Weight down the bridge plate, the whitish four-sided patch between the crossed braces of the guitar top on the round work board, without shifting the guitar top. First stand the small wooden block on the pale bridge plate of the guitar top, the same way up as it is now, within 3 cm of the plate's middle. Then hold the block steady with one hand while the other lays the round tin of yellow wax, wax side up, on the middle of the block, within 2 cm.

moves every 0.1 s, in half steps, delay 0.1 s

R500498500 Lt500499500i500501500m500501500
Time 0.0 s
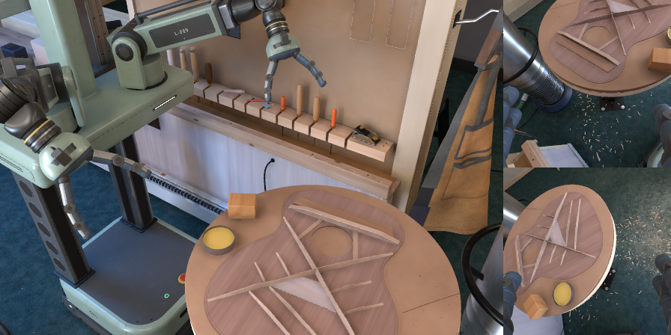C539 R429645407564573477433540438126t500425646i512574647m488574647e382610442 L519657525525573437403521485126t500575645i512426647m488426647e481620569

L497500495505494501500t500488500i500512500m500512500
L491504489512486505500i500512500m500512500
L486506480520478507500t500489500i500511500m500511500
L484510472525472511500t500492499i500511499m500511499
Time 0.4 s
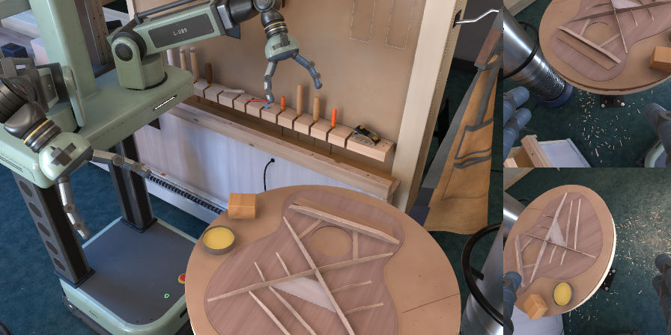C539 R429645407564573477433540438126t500425646i512574647m488574647e382610442 L518658524527576441404520482110t500564646i512437647m488437647e480619567

L483510466528468512500t500494500i500511500m500511500
L485510462529464514500t500494500i500511500m500511500
L485508458527464515500t500494500i500511500m500511500
L486508455528462516500t500493500i500505500m500505500
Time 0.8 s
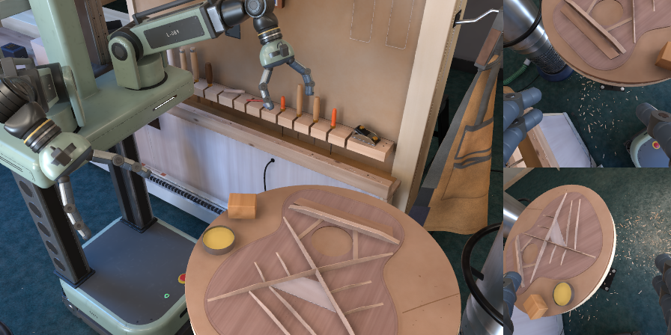C539 R429645407564573477433540438126t500425646i512574647m488574647e382610442 L516660519531586460407517466091t500557646i512449647m488449647e476616555

L485508451524462518500t500492500i500505500m500505500
L485510446523462519500t500492500
L485510442520460519500t500496500i500507500m500507500
L484512436517460518500i500501500m500501500
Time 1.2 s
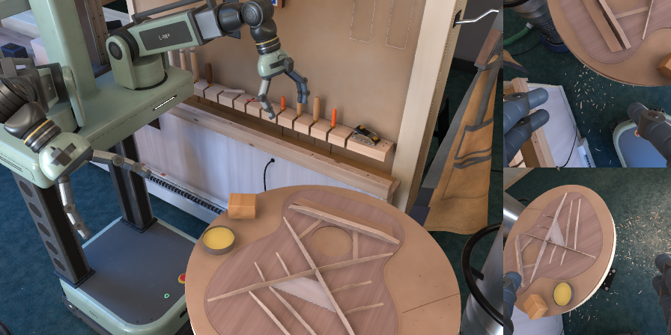C539 R429645407564573477433540438126t500425646i512574647m488574647e382610442 L513662510527595482417514446075t500548646i512456647m488456647e477613534

L477514428511458515500t500498500
L470520420504456511500t500491500i500506500m500506500
L458524416497454506500t500498500i500499500m500499500
L447532413488454500500
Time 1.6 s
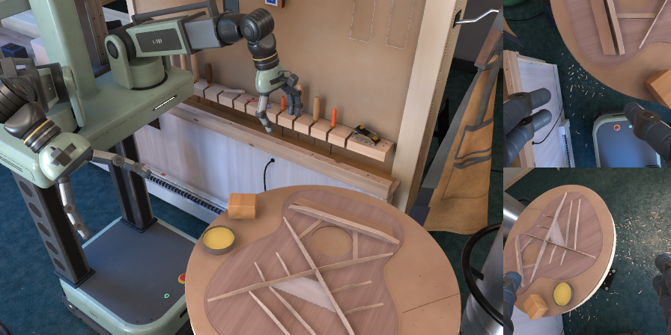C539 R429645407564573477433540438126t500425646i512574647m488574647e382610442 L509665499523597493430511429068t500543646i512459647m488459647e478613521

L436538417482458489500
L427544425480462481500
L419550436479466475500
L413554444479470471500
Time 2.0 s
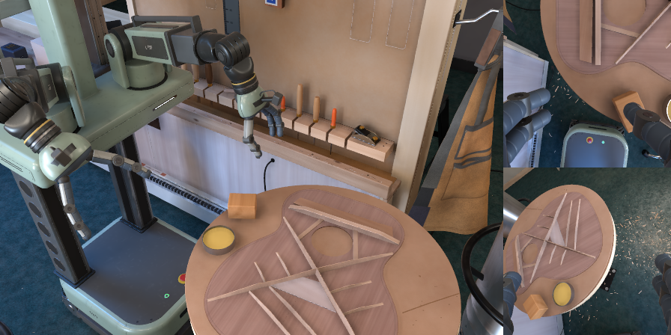C539 R429645407564573477433540438126t500425646i512574647m488574647e382610442 L498672484532594491451508413072t500545646i512456647m488456647e466619510

L407562454480472465500
L401568460482474464500
L401574469484476463500
L405576476486478467500
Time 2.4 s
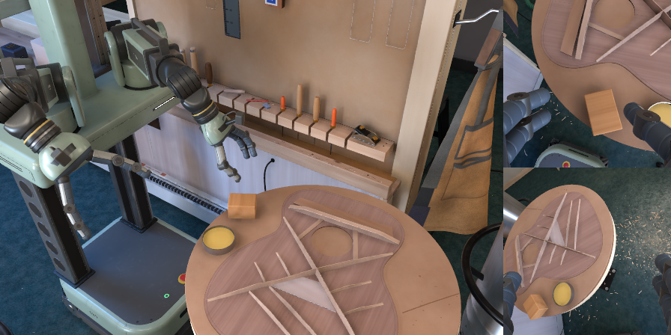C539 R429645407564573477433540438126t500425646i512574647m488574647e382610442 L482683476552585488468506406072t500545646i512456647m488456647e443632507

L424574484488482470500
L448566490491486477500
L474548494495492484500
L490526499498496492500
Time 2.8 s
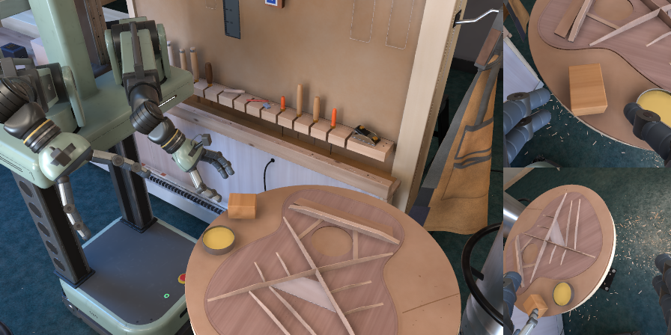C539 R429645407564573477433540438126t500425646i512574647m488574647e382610442 L470695473567573488479504402072t500545646i512456647m488456647e424647505

L497508499
hold
hold
hold
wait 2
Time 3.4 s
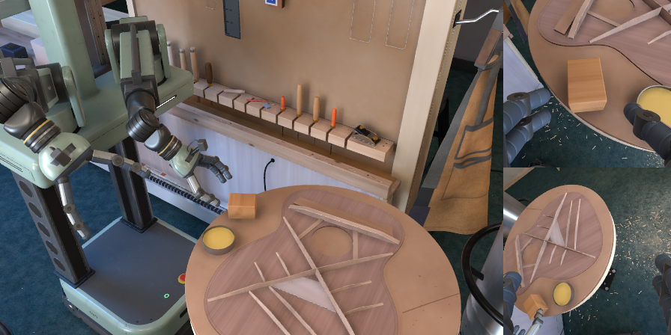C539 R429645407564573477433540438126t500425646i512574647m488574647e382610442 L469697473569572489480504402072t500545646i512456647m488456647e422651504

L504498502
hold
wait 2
L502502499
L511520498
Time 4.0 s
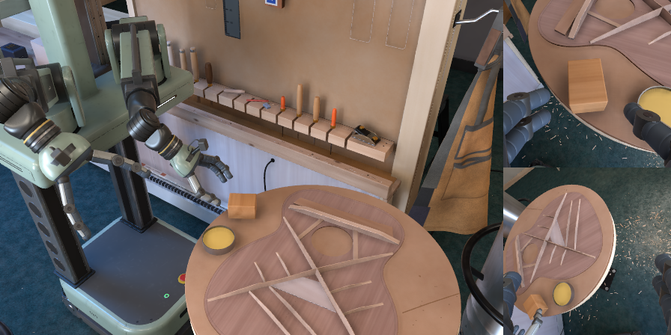C539 R429645407564573477433540438126t500425646i512574647m488574647e382610442 L469697473569572489480504402072t500545646i512456647m488456647e422651505

L521542497
L530558496
L533560497
L529550497
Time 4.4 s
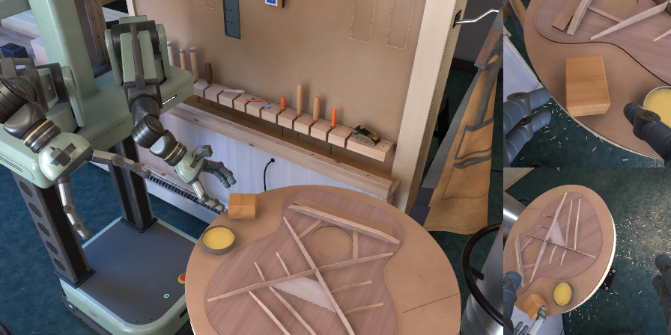C539 R429645407564573477433540438126t500425646i512574647m488574647e382610442 L472703473569572489480504402072t500545646i512456647m488456647e425656504

L524536498
L513520499
L507508500
hold
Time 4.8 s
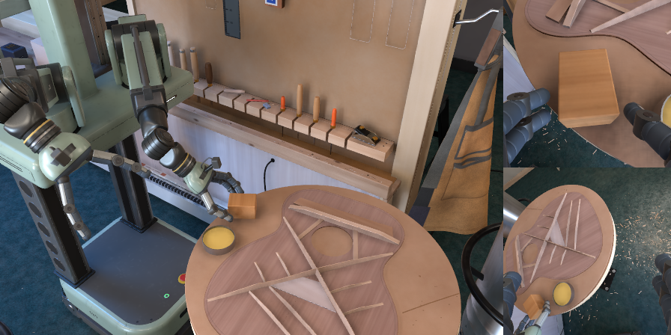C539 R429645407564573477433540438126t500425646i512574647m488574647e382610442 L476710472569572489480504402072t500545646i512456647m488456647e428661503

hold
hold
Rt500511500i500488500m500488500 L500502500501500497500t500489500i500512500m500512500
Rt500512500
Rt500511500i500489500m500489500 Lt500489500i500512500m500512500
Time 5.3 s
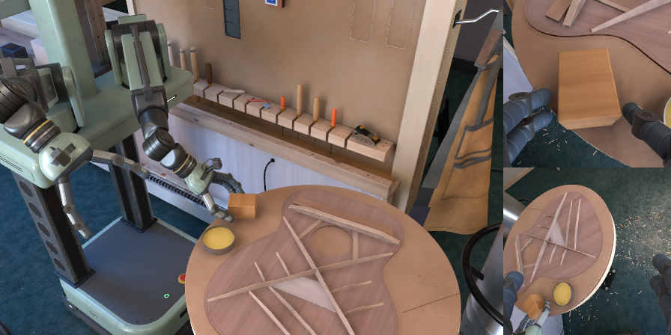C539 R429645407564573477433540438120t500431646i512567647m488567647e382610442 L477711472569571489480505402063t500541646i512460647m488460647e428662503

R501500502t500508499i500491499m500491499 L500500500t500499500i500501500m500501500
R508508507498492501500t500506500i500496500m500496500 Lt500494499i500504499m500504499
R517520513494484501500t500505500i500496500m500496500 Lt500488497i500509498m500508498
R525530520490474503500t500497500 Lt500481495i500514497m500514497
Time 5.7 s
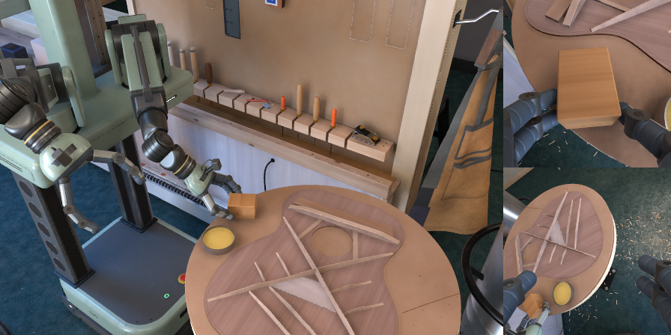C539 R429646407565573478434539436099t500441646i512557647m488557647e382611442 L477711472570571489480505402049t500534646i512467647m488468646e428663503

R532536523488470503500t500503501i500493500m500493500 Lt500484496i500514497
R537538525488468503500t500499500i500499500m500499500 Lt500484496i500515497m500512498
R542540524488468503500t500509500i500494500m500494500 L502494499500502500500i500515497
R544538525486466504500t500501499i500502500m500502500 L508472491500506500500
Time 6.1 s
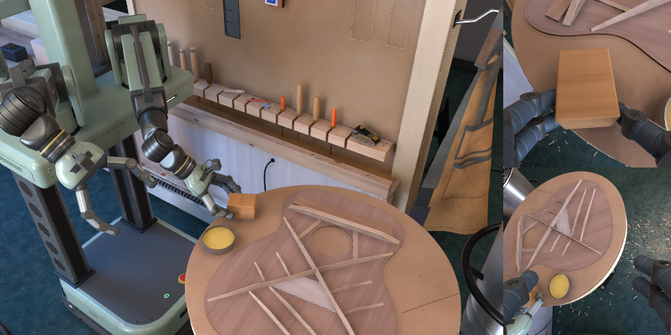C539 R435652411567573485446534423094t500442646i512554647m488554647e385615442 L477711472570571489480505402045t500531645i512468646m488470646e428663502

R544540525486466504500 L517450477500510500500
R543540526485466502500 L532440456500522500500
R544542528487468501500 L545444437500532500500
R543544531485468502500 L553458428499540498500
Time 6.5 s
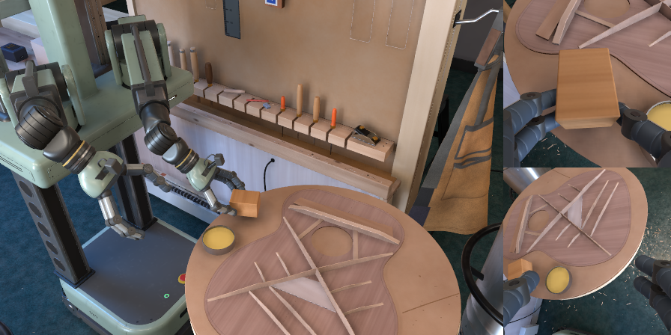C539 R443660416568573493464525410094t500443646i512555647m488555647e391622442 L481702465568571481469505405045t500531645i512468646m488470646e432656500

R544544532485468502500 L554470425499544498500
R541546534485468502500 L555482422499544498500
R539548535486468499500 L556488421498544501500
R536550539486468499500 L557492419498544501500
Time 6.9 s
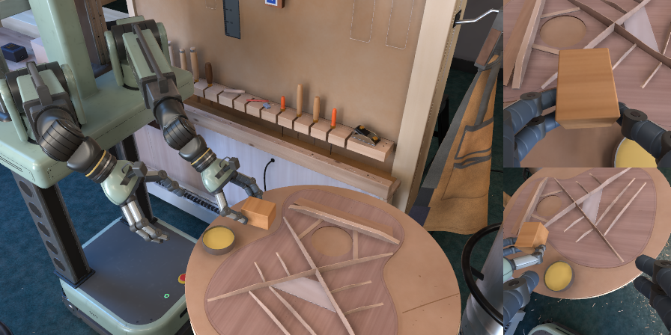C539 R450668421568573499480517404094t500443645i512555647m488555647e395627443 L489699453562571467448505415045t500531645i512468646m488470646e440653497

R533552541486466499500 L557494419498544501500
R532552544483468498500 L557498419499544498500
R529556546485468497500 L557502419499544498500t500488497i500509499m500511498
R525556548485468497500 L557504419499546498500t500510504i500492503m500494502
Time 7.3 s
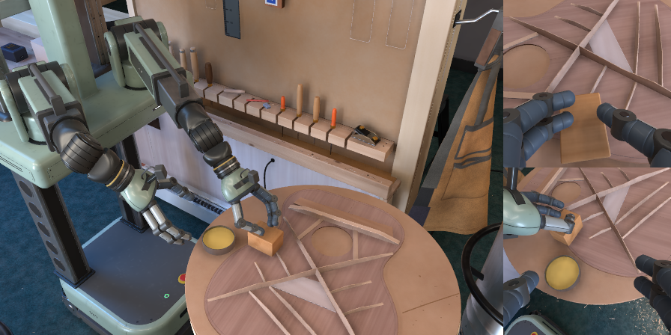C539 R456677429569572505499508400094t500443645i512555647m488555647e400634446 L499698438551571452428505431019t500517641i512481644m488480644e454653491

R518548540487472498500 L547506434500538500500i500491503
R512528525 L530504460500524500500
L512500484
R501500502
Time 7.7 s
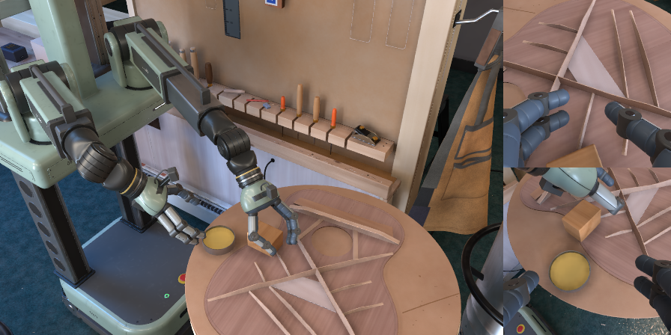C539 R459685435568572510514501401094t500443645i512555647m488555647e402641449 L506699428540571442416505447036t500527645i512474646m488474646e468654484

hold
R500498500 Lt500502500i500498500m500497500
R501498502 L492496509499496498500t500514500i500486500m500486500
L479490524497490499500t500518500i500482500m500482500
L465482539496484498500
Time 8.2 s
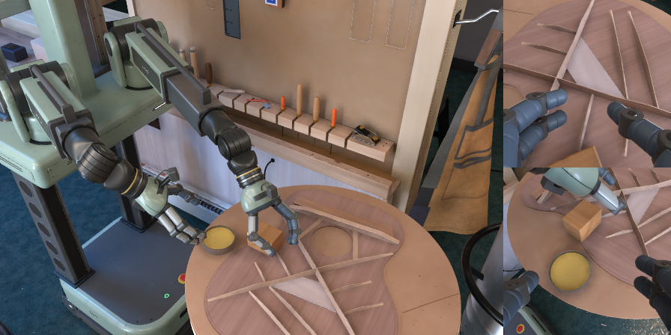C539 R459685435568572510514501401094t500443645i512555647m488555647e403641449 L505699428541571442416505447043t500531646i512471647m488470646e468654484

L456474548496480498500
L450472554495478496500
L449470555495476496500
L447472556494476497500
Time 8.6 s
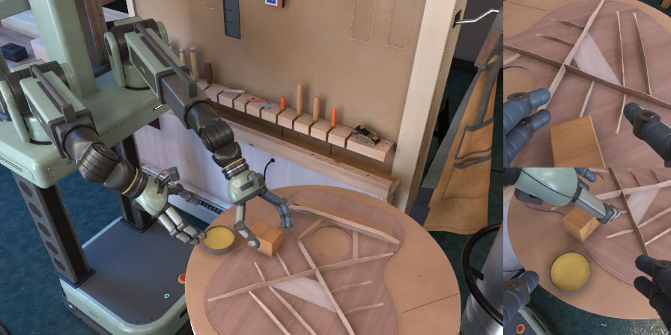C539 R459685435568572510514501401094t500443645i512555647m488555647e403641449 L499696435548569445422505438072t500545646i512456647m488456646e458652491

L449476555494476497500
L452488553494476497500
L460502546495478496500
L472516532495480496500
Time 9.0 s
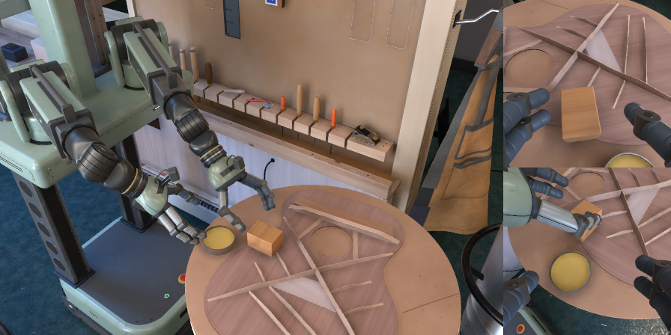C539 R459685435568572510514501401094t500443645i512555647m488555647e403641449 L490692445557566450432504427073t500546646i512456646m488456646e445650498

L488524516496484498500
L498522504
L502512499500494500500
hold
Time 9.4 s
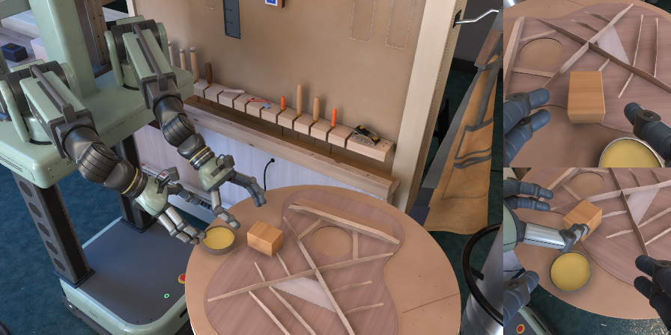C539 R459685435568572510514501401094t500443645i512555647m488555647e403641449 L487695449563563455439503421073t500546646i512456646m488456646e439654500

hold
hold
L511522496
L520544491499502498500
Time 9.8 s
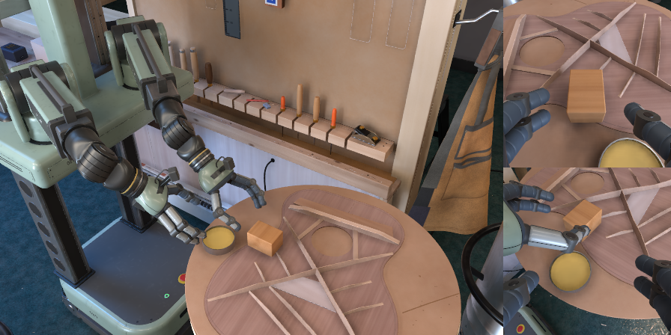C539 R459685435568572510514501401094t500443645i512555647m488555647e403641449 L487696449563563456440503420073t500546646i512456646m488456646e439654499

L527562487497502499500
L528562484
L524552486
L519540489
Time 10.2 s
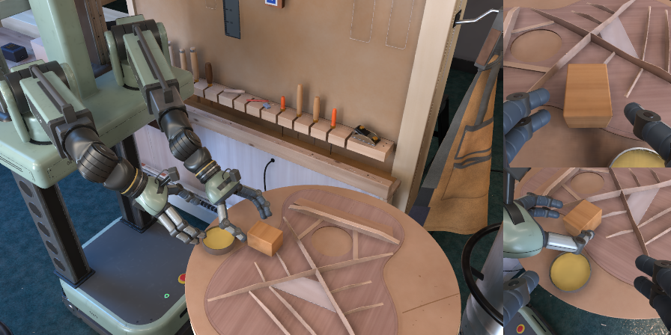C539 R459685435568572510514501401094t500443645i512555647m488555647e403641449 L491704447563563454440503420073t500546646i512456646m488456646e442662497

L510522494
hold
L502500499
hold
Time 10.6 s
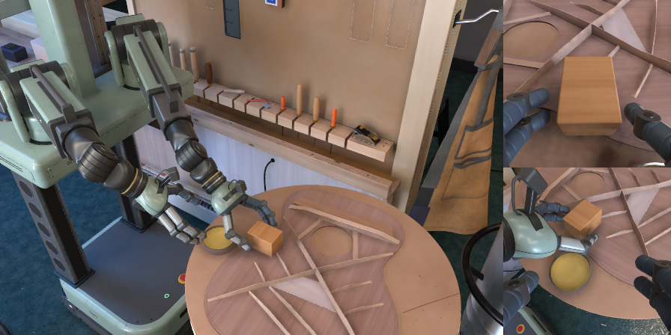C539 R459685435568572510514501401094t500443645i512555647m488555647e403641449 L493710445563563454440503420073t500546646i512456646m488456646e445666496

hold
L500498500499502498500t500488500i500512500m500512500
hold
L499498498499500498500t500488500i500512500m500512500
Lt500499500i500501500m500501500
Lt500494499i500504500m500504500
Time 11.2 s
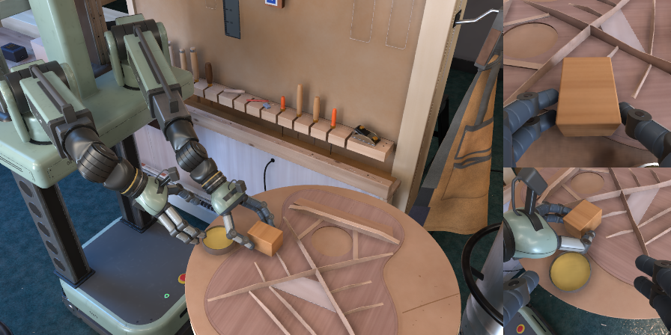C539 R459685435568572510514501401094t500443645i512555647m488555647e403641449 L493710445563562454439503421052t500535646i512466647m488466646e445666496

Lt500488497i500509498m500509498
Lt500482495i500514497m500514497
Li500514497
Lt500484496i500514497m500513498
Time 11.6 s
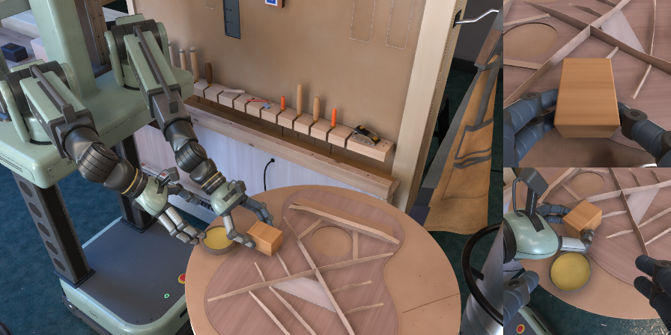C539 R459685435568572510514501401094t500443645i512555647m488555647e403641449 L493710445564562454440503420045t500531645i512468646m488469646e444666495

L503494501500502500500
R504504502497496499500 L515474498500506500500
R507510508497492499500 L532454491500514500500
R509516511495486499500 L553454479500526500500
R511518515493484500500 L569470467498536501500
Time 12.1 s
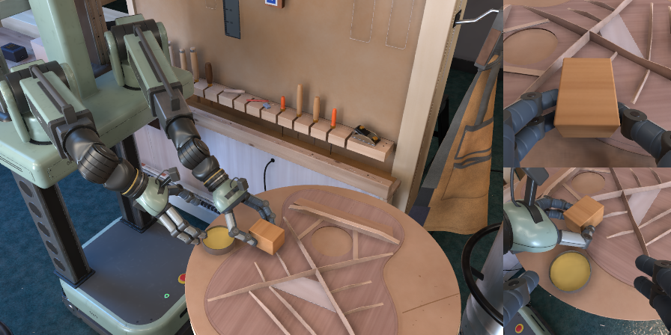C539 R459685435568572511516500401094t500443645i512555647m488555647e403642449 L495706444562562452437503422045t500531645i512469646m488470646e447664496

R508520518492484498500 L578486451498542501500
R506520522492484498500 L575494438497544499500
R503524526493484500500 L566494423499546498500
R502528527493482500500 L552494410499546498500
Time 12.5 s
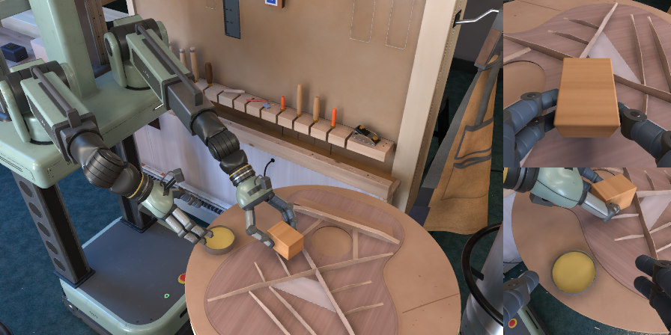C539 R461689438568572514525495403094t500443645i512555647m488555647e404645450 L507703436549562439421502439045t500531645i512469646m488470646e463661494

R505532525495484499500 L535492404499544498500
R507532519495484499500 L520494406497542499500
R508530514495488499500 L511500422498534501500
R509524508496490498500 L506506441500526500500
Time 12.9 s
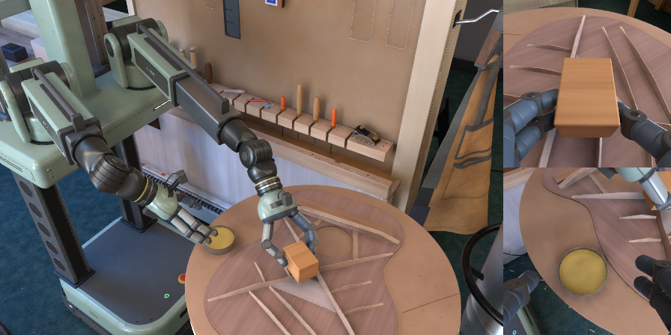C539 R461694442567572518534492406094t500443645i512555647m488555647e405649451 L514702420532562428408502461045t500531645i512469646m488470646e479661484

L502506467500516500500
hold
hold
hold
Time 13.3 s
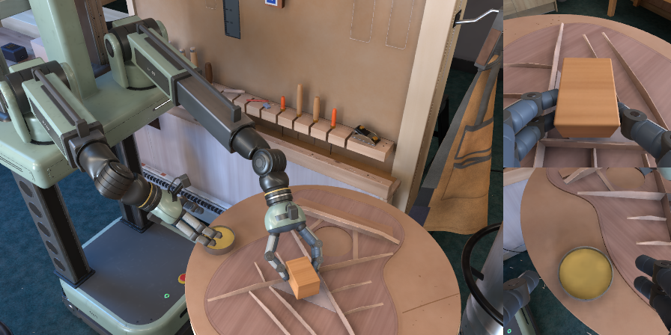C539 R462698443567572520538490408094t500443645i512555647m488555647e406652451 L514703412523562425404502472045t500531645i512469646m488470646e485662478

hold
hold
L498498501
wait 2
R510518506498500501500 L500506496
R521540509 L502514492
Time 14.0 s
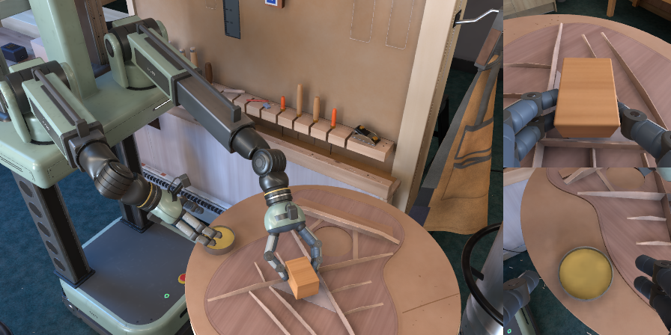C539 R462698443567572520538490408094t500443645i512555647m488555647e406652451 L514704412523562425404502473045t500531645i512469646m488470646e485662478

R529558511 L501522490
R531560510 L501524495
R526552508 L501520497500498500500
R518538508 L500516500
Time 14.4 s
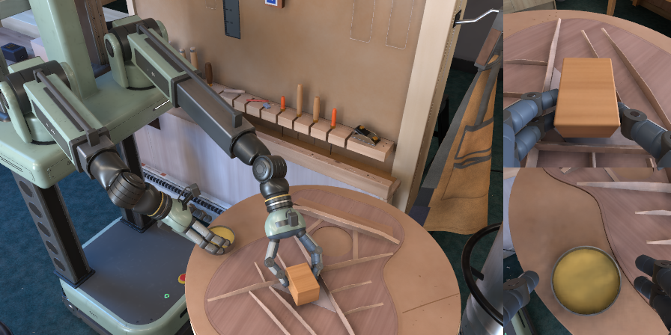C539 R467707445567572520538489408095t500443645i512555647m488555647e410658452 L514707411523562425404502473045t500531645i512469646m488470646e486665477

R509522504
hold
hold
hold
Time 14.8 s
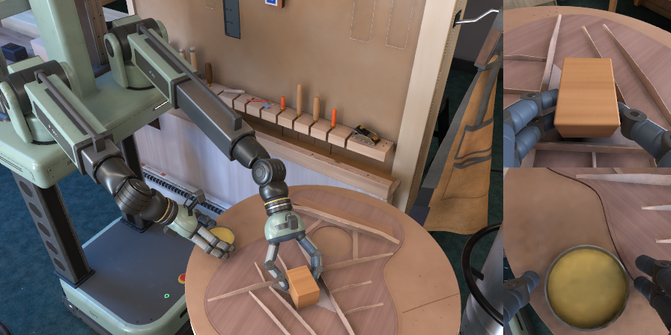C539 R469711446567572519538489408095t500443645i512555647m488555647e412662452 L514709411523562425404502472045t500531645i512469646m488470646e485667477

R500500500501500502500t500507500i500495500m500495500 Lt500488497i500510498m500509498
Rt500513500i500489500m500489500 Lt500496499i500503499m500503499
Ri500489500m500489500 Lt500501500i500499500m500499500
Rt500508500i500489500m500489500 Lt500503500i500497500m500497500
Rt500504500i500496500m500496500 Lt500505500i500495500m500495500
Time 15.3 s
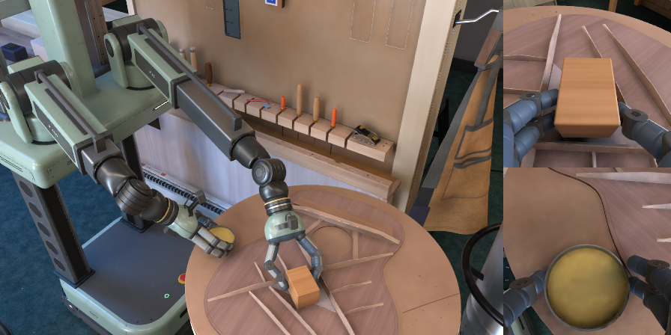C539 R469711446566572520538490408072t500455646i512544647m488545647e412662452 L514709411523562425404502472049t500533645i512467646m488468646e485667477

Rt500492500i500495500m500501500 Lt500506500i500494500m500494500
Rt500496500i500498499m500498499 Li500496500
Rt500504500i500493499m500492499
Rt500517499i500487499m500485499 Lm500499500
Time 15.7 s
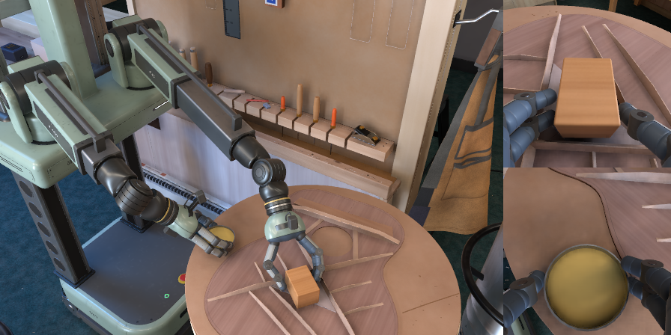C539 R469711445566572520538490408074t500450646i512540647m488544647e412662452 L514709411523562425404502472059t500538645i512462646m488463646e485667477

Rt500518499i500487499m500485499
Rt500518498i500488498m500483498
Ri500492499m500480498
Rt500513498i500497499m500482498
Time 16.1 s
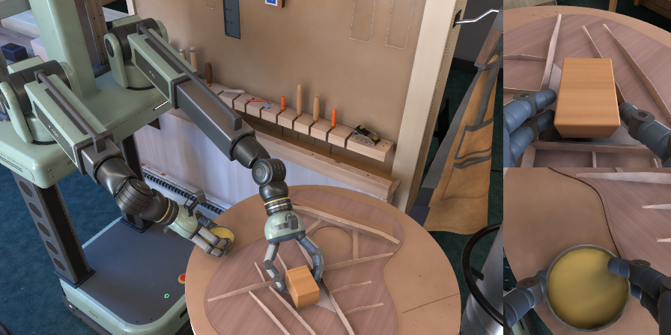C539 R469711446566572520538490408061t500457646i512526645m488543647e412662452 L514709411523562425404502472059t500539645i512462646m488462646e485667477

Rt500508499i500502501m500485499
Rt500505499i500505501m500487499
R502494499t500503500i500507502m500489500 Lt500494500i500506500m500506500
R507470489t500503500i500506501m500490500 Lt500499500i500501500m500501500
R516444472500502500500 Lt500493500i500505500m500505500
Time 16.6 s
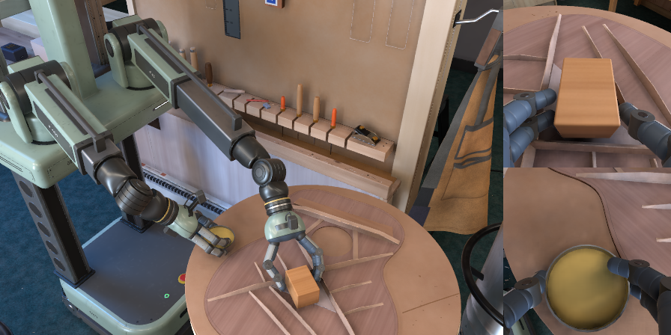C539 R469711445566572520538490408063t500455645i512528646m488543647e412662452 L514709411523562425404502472058t500538645i512463646m488463646e485667477

R532422447500504500500t500507500i500500499m500488499 Li500505500m500505500
R544418424500506500500t500511499i500496499m500486498
R555424406500508500500t500515499i500493499m500483498 Lt500496500i500505500m500505500
R561432398500508500500 Lt500497500i500502500m500502500
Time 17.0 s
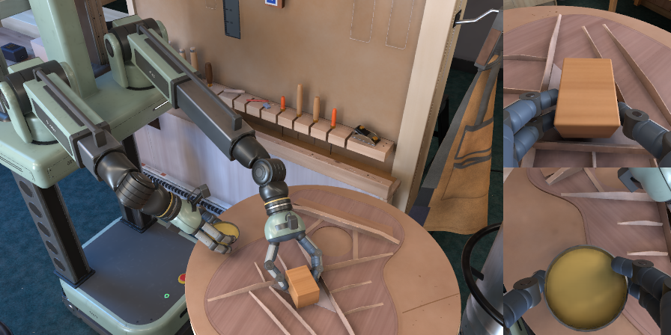C539 R474701438566573519537490408064t500455645i512531646m488542647e417654445 L514709411523562425404502472048t500533645i512468646m488468646e485667477

R567442392500508500500t500513499i500497500m500485498 Lt500491498i500506499m500506499
R572452392499508498500t500510499i500501500m500487498 L500500500t500484496i500511498m500511498
R577464393499508498500t500507500i500504501m500488499 Lt500483495i500512497m500512497
R583478399499508498500t500504500i500505501m500490499 Lt500483496i500514497m500513497
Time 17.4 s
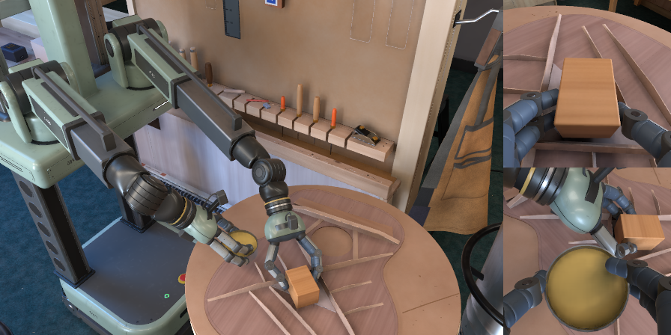C539 R485690419567573516533490406061t500456645i512526645m488543647e428646429 L514709411523562425404502472046t500531645i512468646m488469647e485667477

R589498419500510500500t500503500i500505501 L501500502
R592516443500510500500t500504500 Lm500513497
R582526474500510500500t500508500i500500499m500487499
R566524494t500511499i500496499m500485498
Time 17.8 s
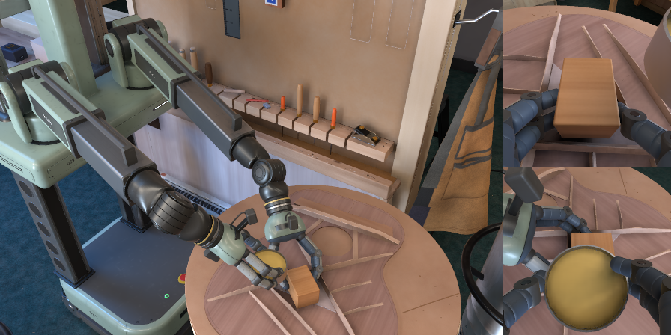C539 R502690403568573512527491404065t500455646i512531646m488542647e446646415 L514709411523562425404502472045t500531645i512469646m488469646e485667477

R540516505499504498500t500513499i500495499m500484498
R519506505t500513499
Rt500511499i500499500m500486498
Rt500509499i500501500m500487498
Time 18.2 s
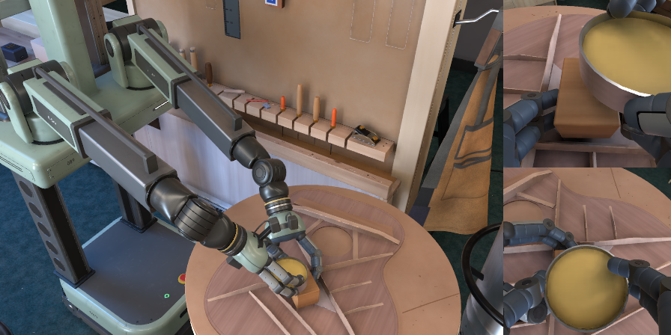C539 R509693403568572510525490404062t500456646i512527645m488542647e450648415 L514709411523562425404502472045t500531645i512469646m488469646e485667477

Rt500507500i500503501m500488499
R501498502t500505500i500504501m500490499
R513502502t500504500
R527508503t500505500
R535518505t500508500i500499500m500487499
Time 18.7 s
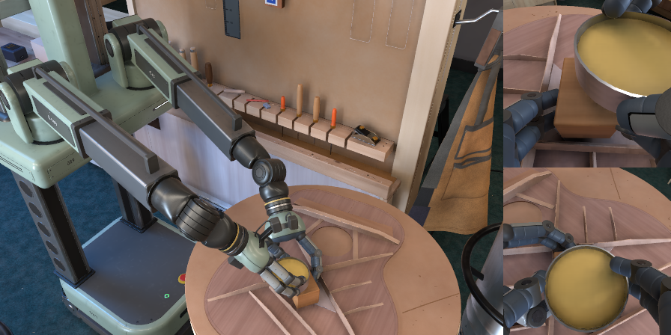C539 R510693403568572510525490404064t500455646i512530646m488542647e450648415 L514709411523562425404502472045t500531645i512469646m488469646e485667477

R533524504t500510499i500498499m500486498
R521526504498500501500t500511499i500497499m500485498
R511522503
R505512501t500509499i500499500m500487499
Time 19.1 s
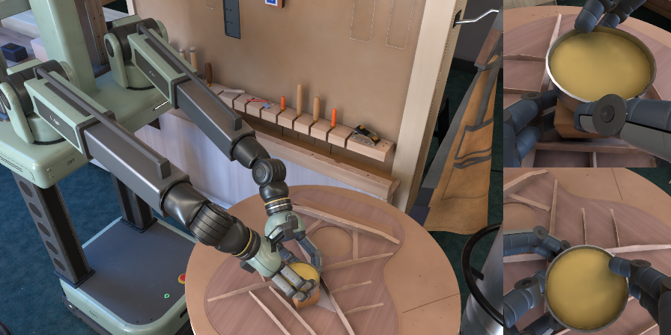C539 R515698404568572510525490404062t500455646i512528646m488542647e455651416 L514709411523562425404502472045t500531645i512469646m488469646e485667477

Rt500508499i500501500m500488499
Rm500489499
Rt500507500i500502500
Rt500506500m500490499
Rt500504500m500492499
Rt500502500m500497500
Rt500499500m500501500
Rt500497500i500503500m500503500
Rt500495500i500505500m500505500
Rt500488500i500521501m500512500
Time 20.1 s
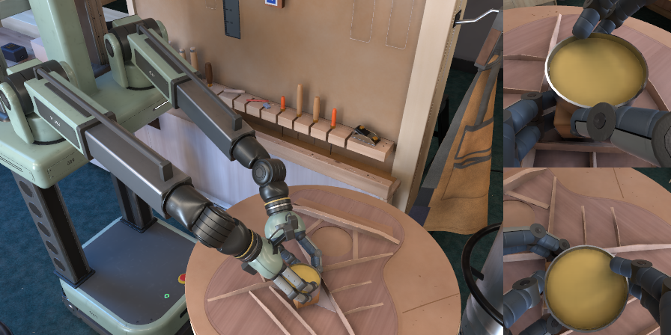C539 R515699404568573510525490404067t500453645i512531646m488544647e456653416 L514709411523562425404502472045t500531645i512469646m488469646e485667477

Rt500493500m500509500
Rt500498500m500504500
Ri500507500
hold
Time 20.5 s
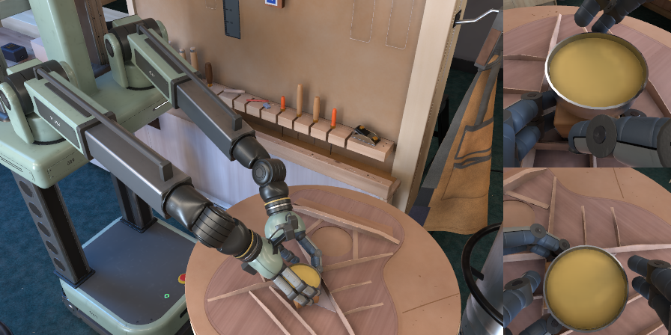C539 R515699404568573510525490404089t500445646i512549647m488553647e456653416 L514709411523562425404502472045t500531645i512469646m488469646e485667477

hold
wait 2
R484484500t500489500i500512500m500511500 Lt500492498i500507499m500507499
R468468500 Lt500499500i500501500m500501500
R448452498 Lt500502500i500498500m500498500
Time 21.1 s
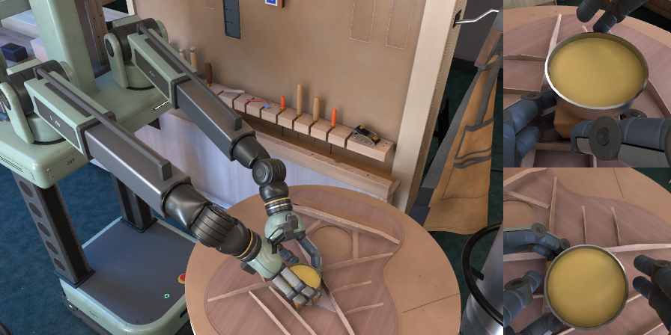C539 R514698404568573510525490404097t500442646i512557647m488557647e456653416 L514709411523562425404502472045t500531645i512469646m488469646e485667477

R437446499 Lt500504500i500496500m500496500
R430444499 Lt500506500i500494500m500494500
R428444502 L498496501t500506500
R426446503 L496488509t500504500i500497500
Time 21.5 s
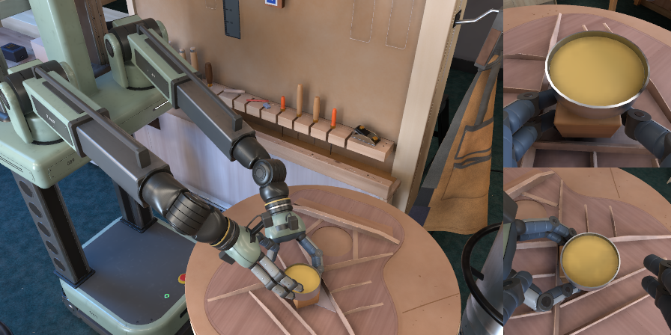C539 R504689404568572510525489404109t500436646i512563647m488563647e447645416 L514710411523562425404502472055t500536645i512464647m488465647e485668477

R427446505 L492478523t500501500
R429448504 L487462542
R436452505 L478448559
R446460503 L469432578
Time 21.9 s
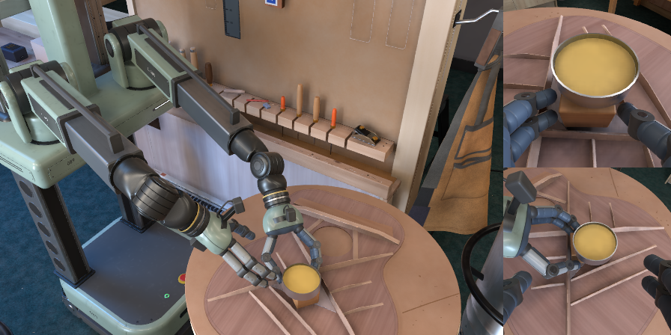C539 R491680404568572510525490404110t500436645i512563647m488563647e435638418 L513706415523562425404502472059t500539645i512463646m488463647e484665480

R460470502 L462424591
R476480502 L464424597
L466428593
L472440576
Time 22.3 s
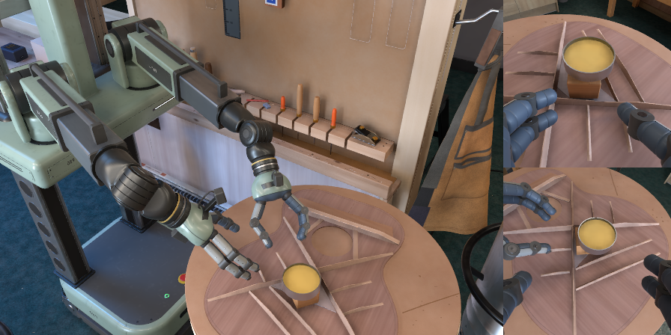C539 R484675405568572510525490404110t500436645i512563647m488563647e428633419 L507693430524562425404502472059t500539645i512463646m488463647e478655494

R500498500 L478452559
L488472535
L496486516
hold
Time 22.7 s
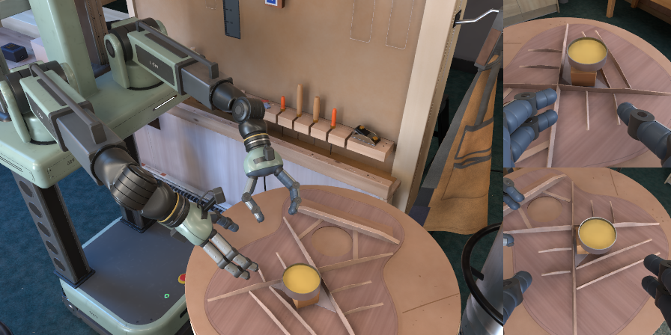C539 R484675405568573510525490404110t500436645i512563647m488563647e428633419 L503686440524562425404502472059t500539645i512463646m488463647e473648505

hold
hold
hold
hold
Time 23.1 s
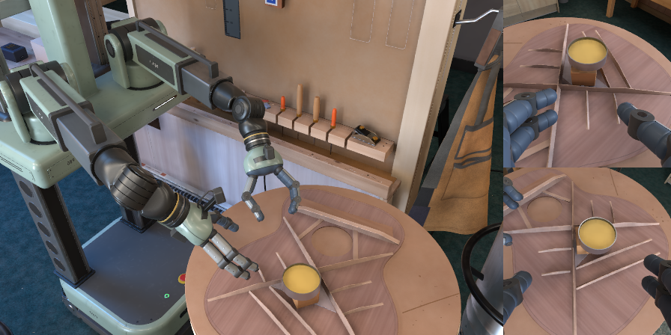C539 R484675405568573510525490404110t500436645i512563647m488563647e428633419 L503686440523562425404502472059t500539645i512463646m488463647e473647505

hold
hold
hold
hold
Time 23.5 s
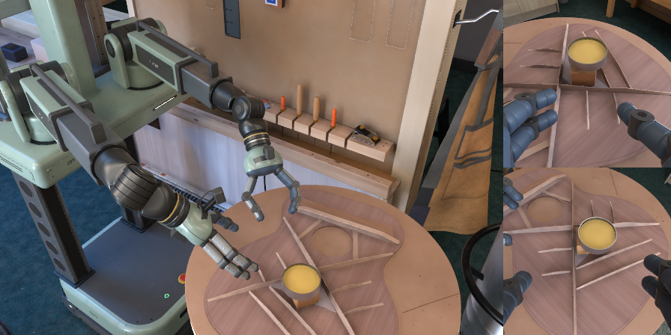C539 R484675405568573510525490404110t500436645i512563647m488563647e428633419 L503686440523562425404502472059t500539645i512463646m488463647e473647505

done
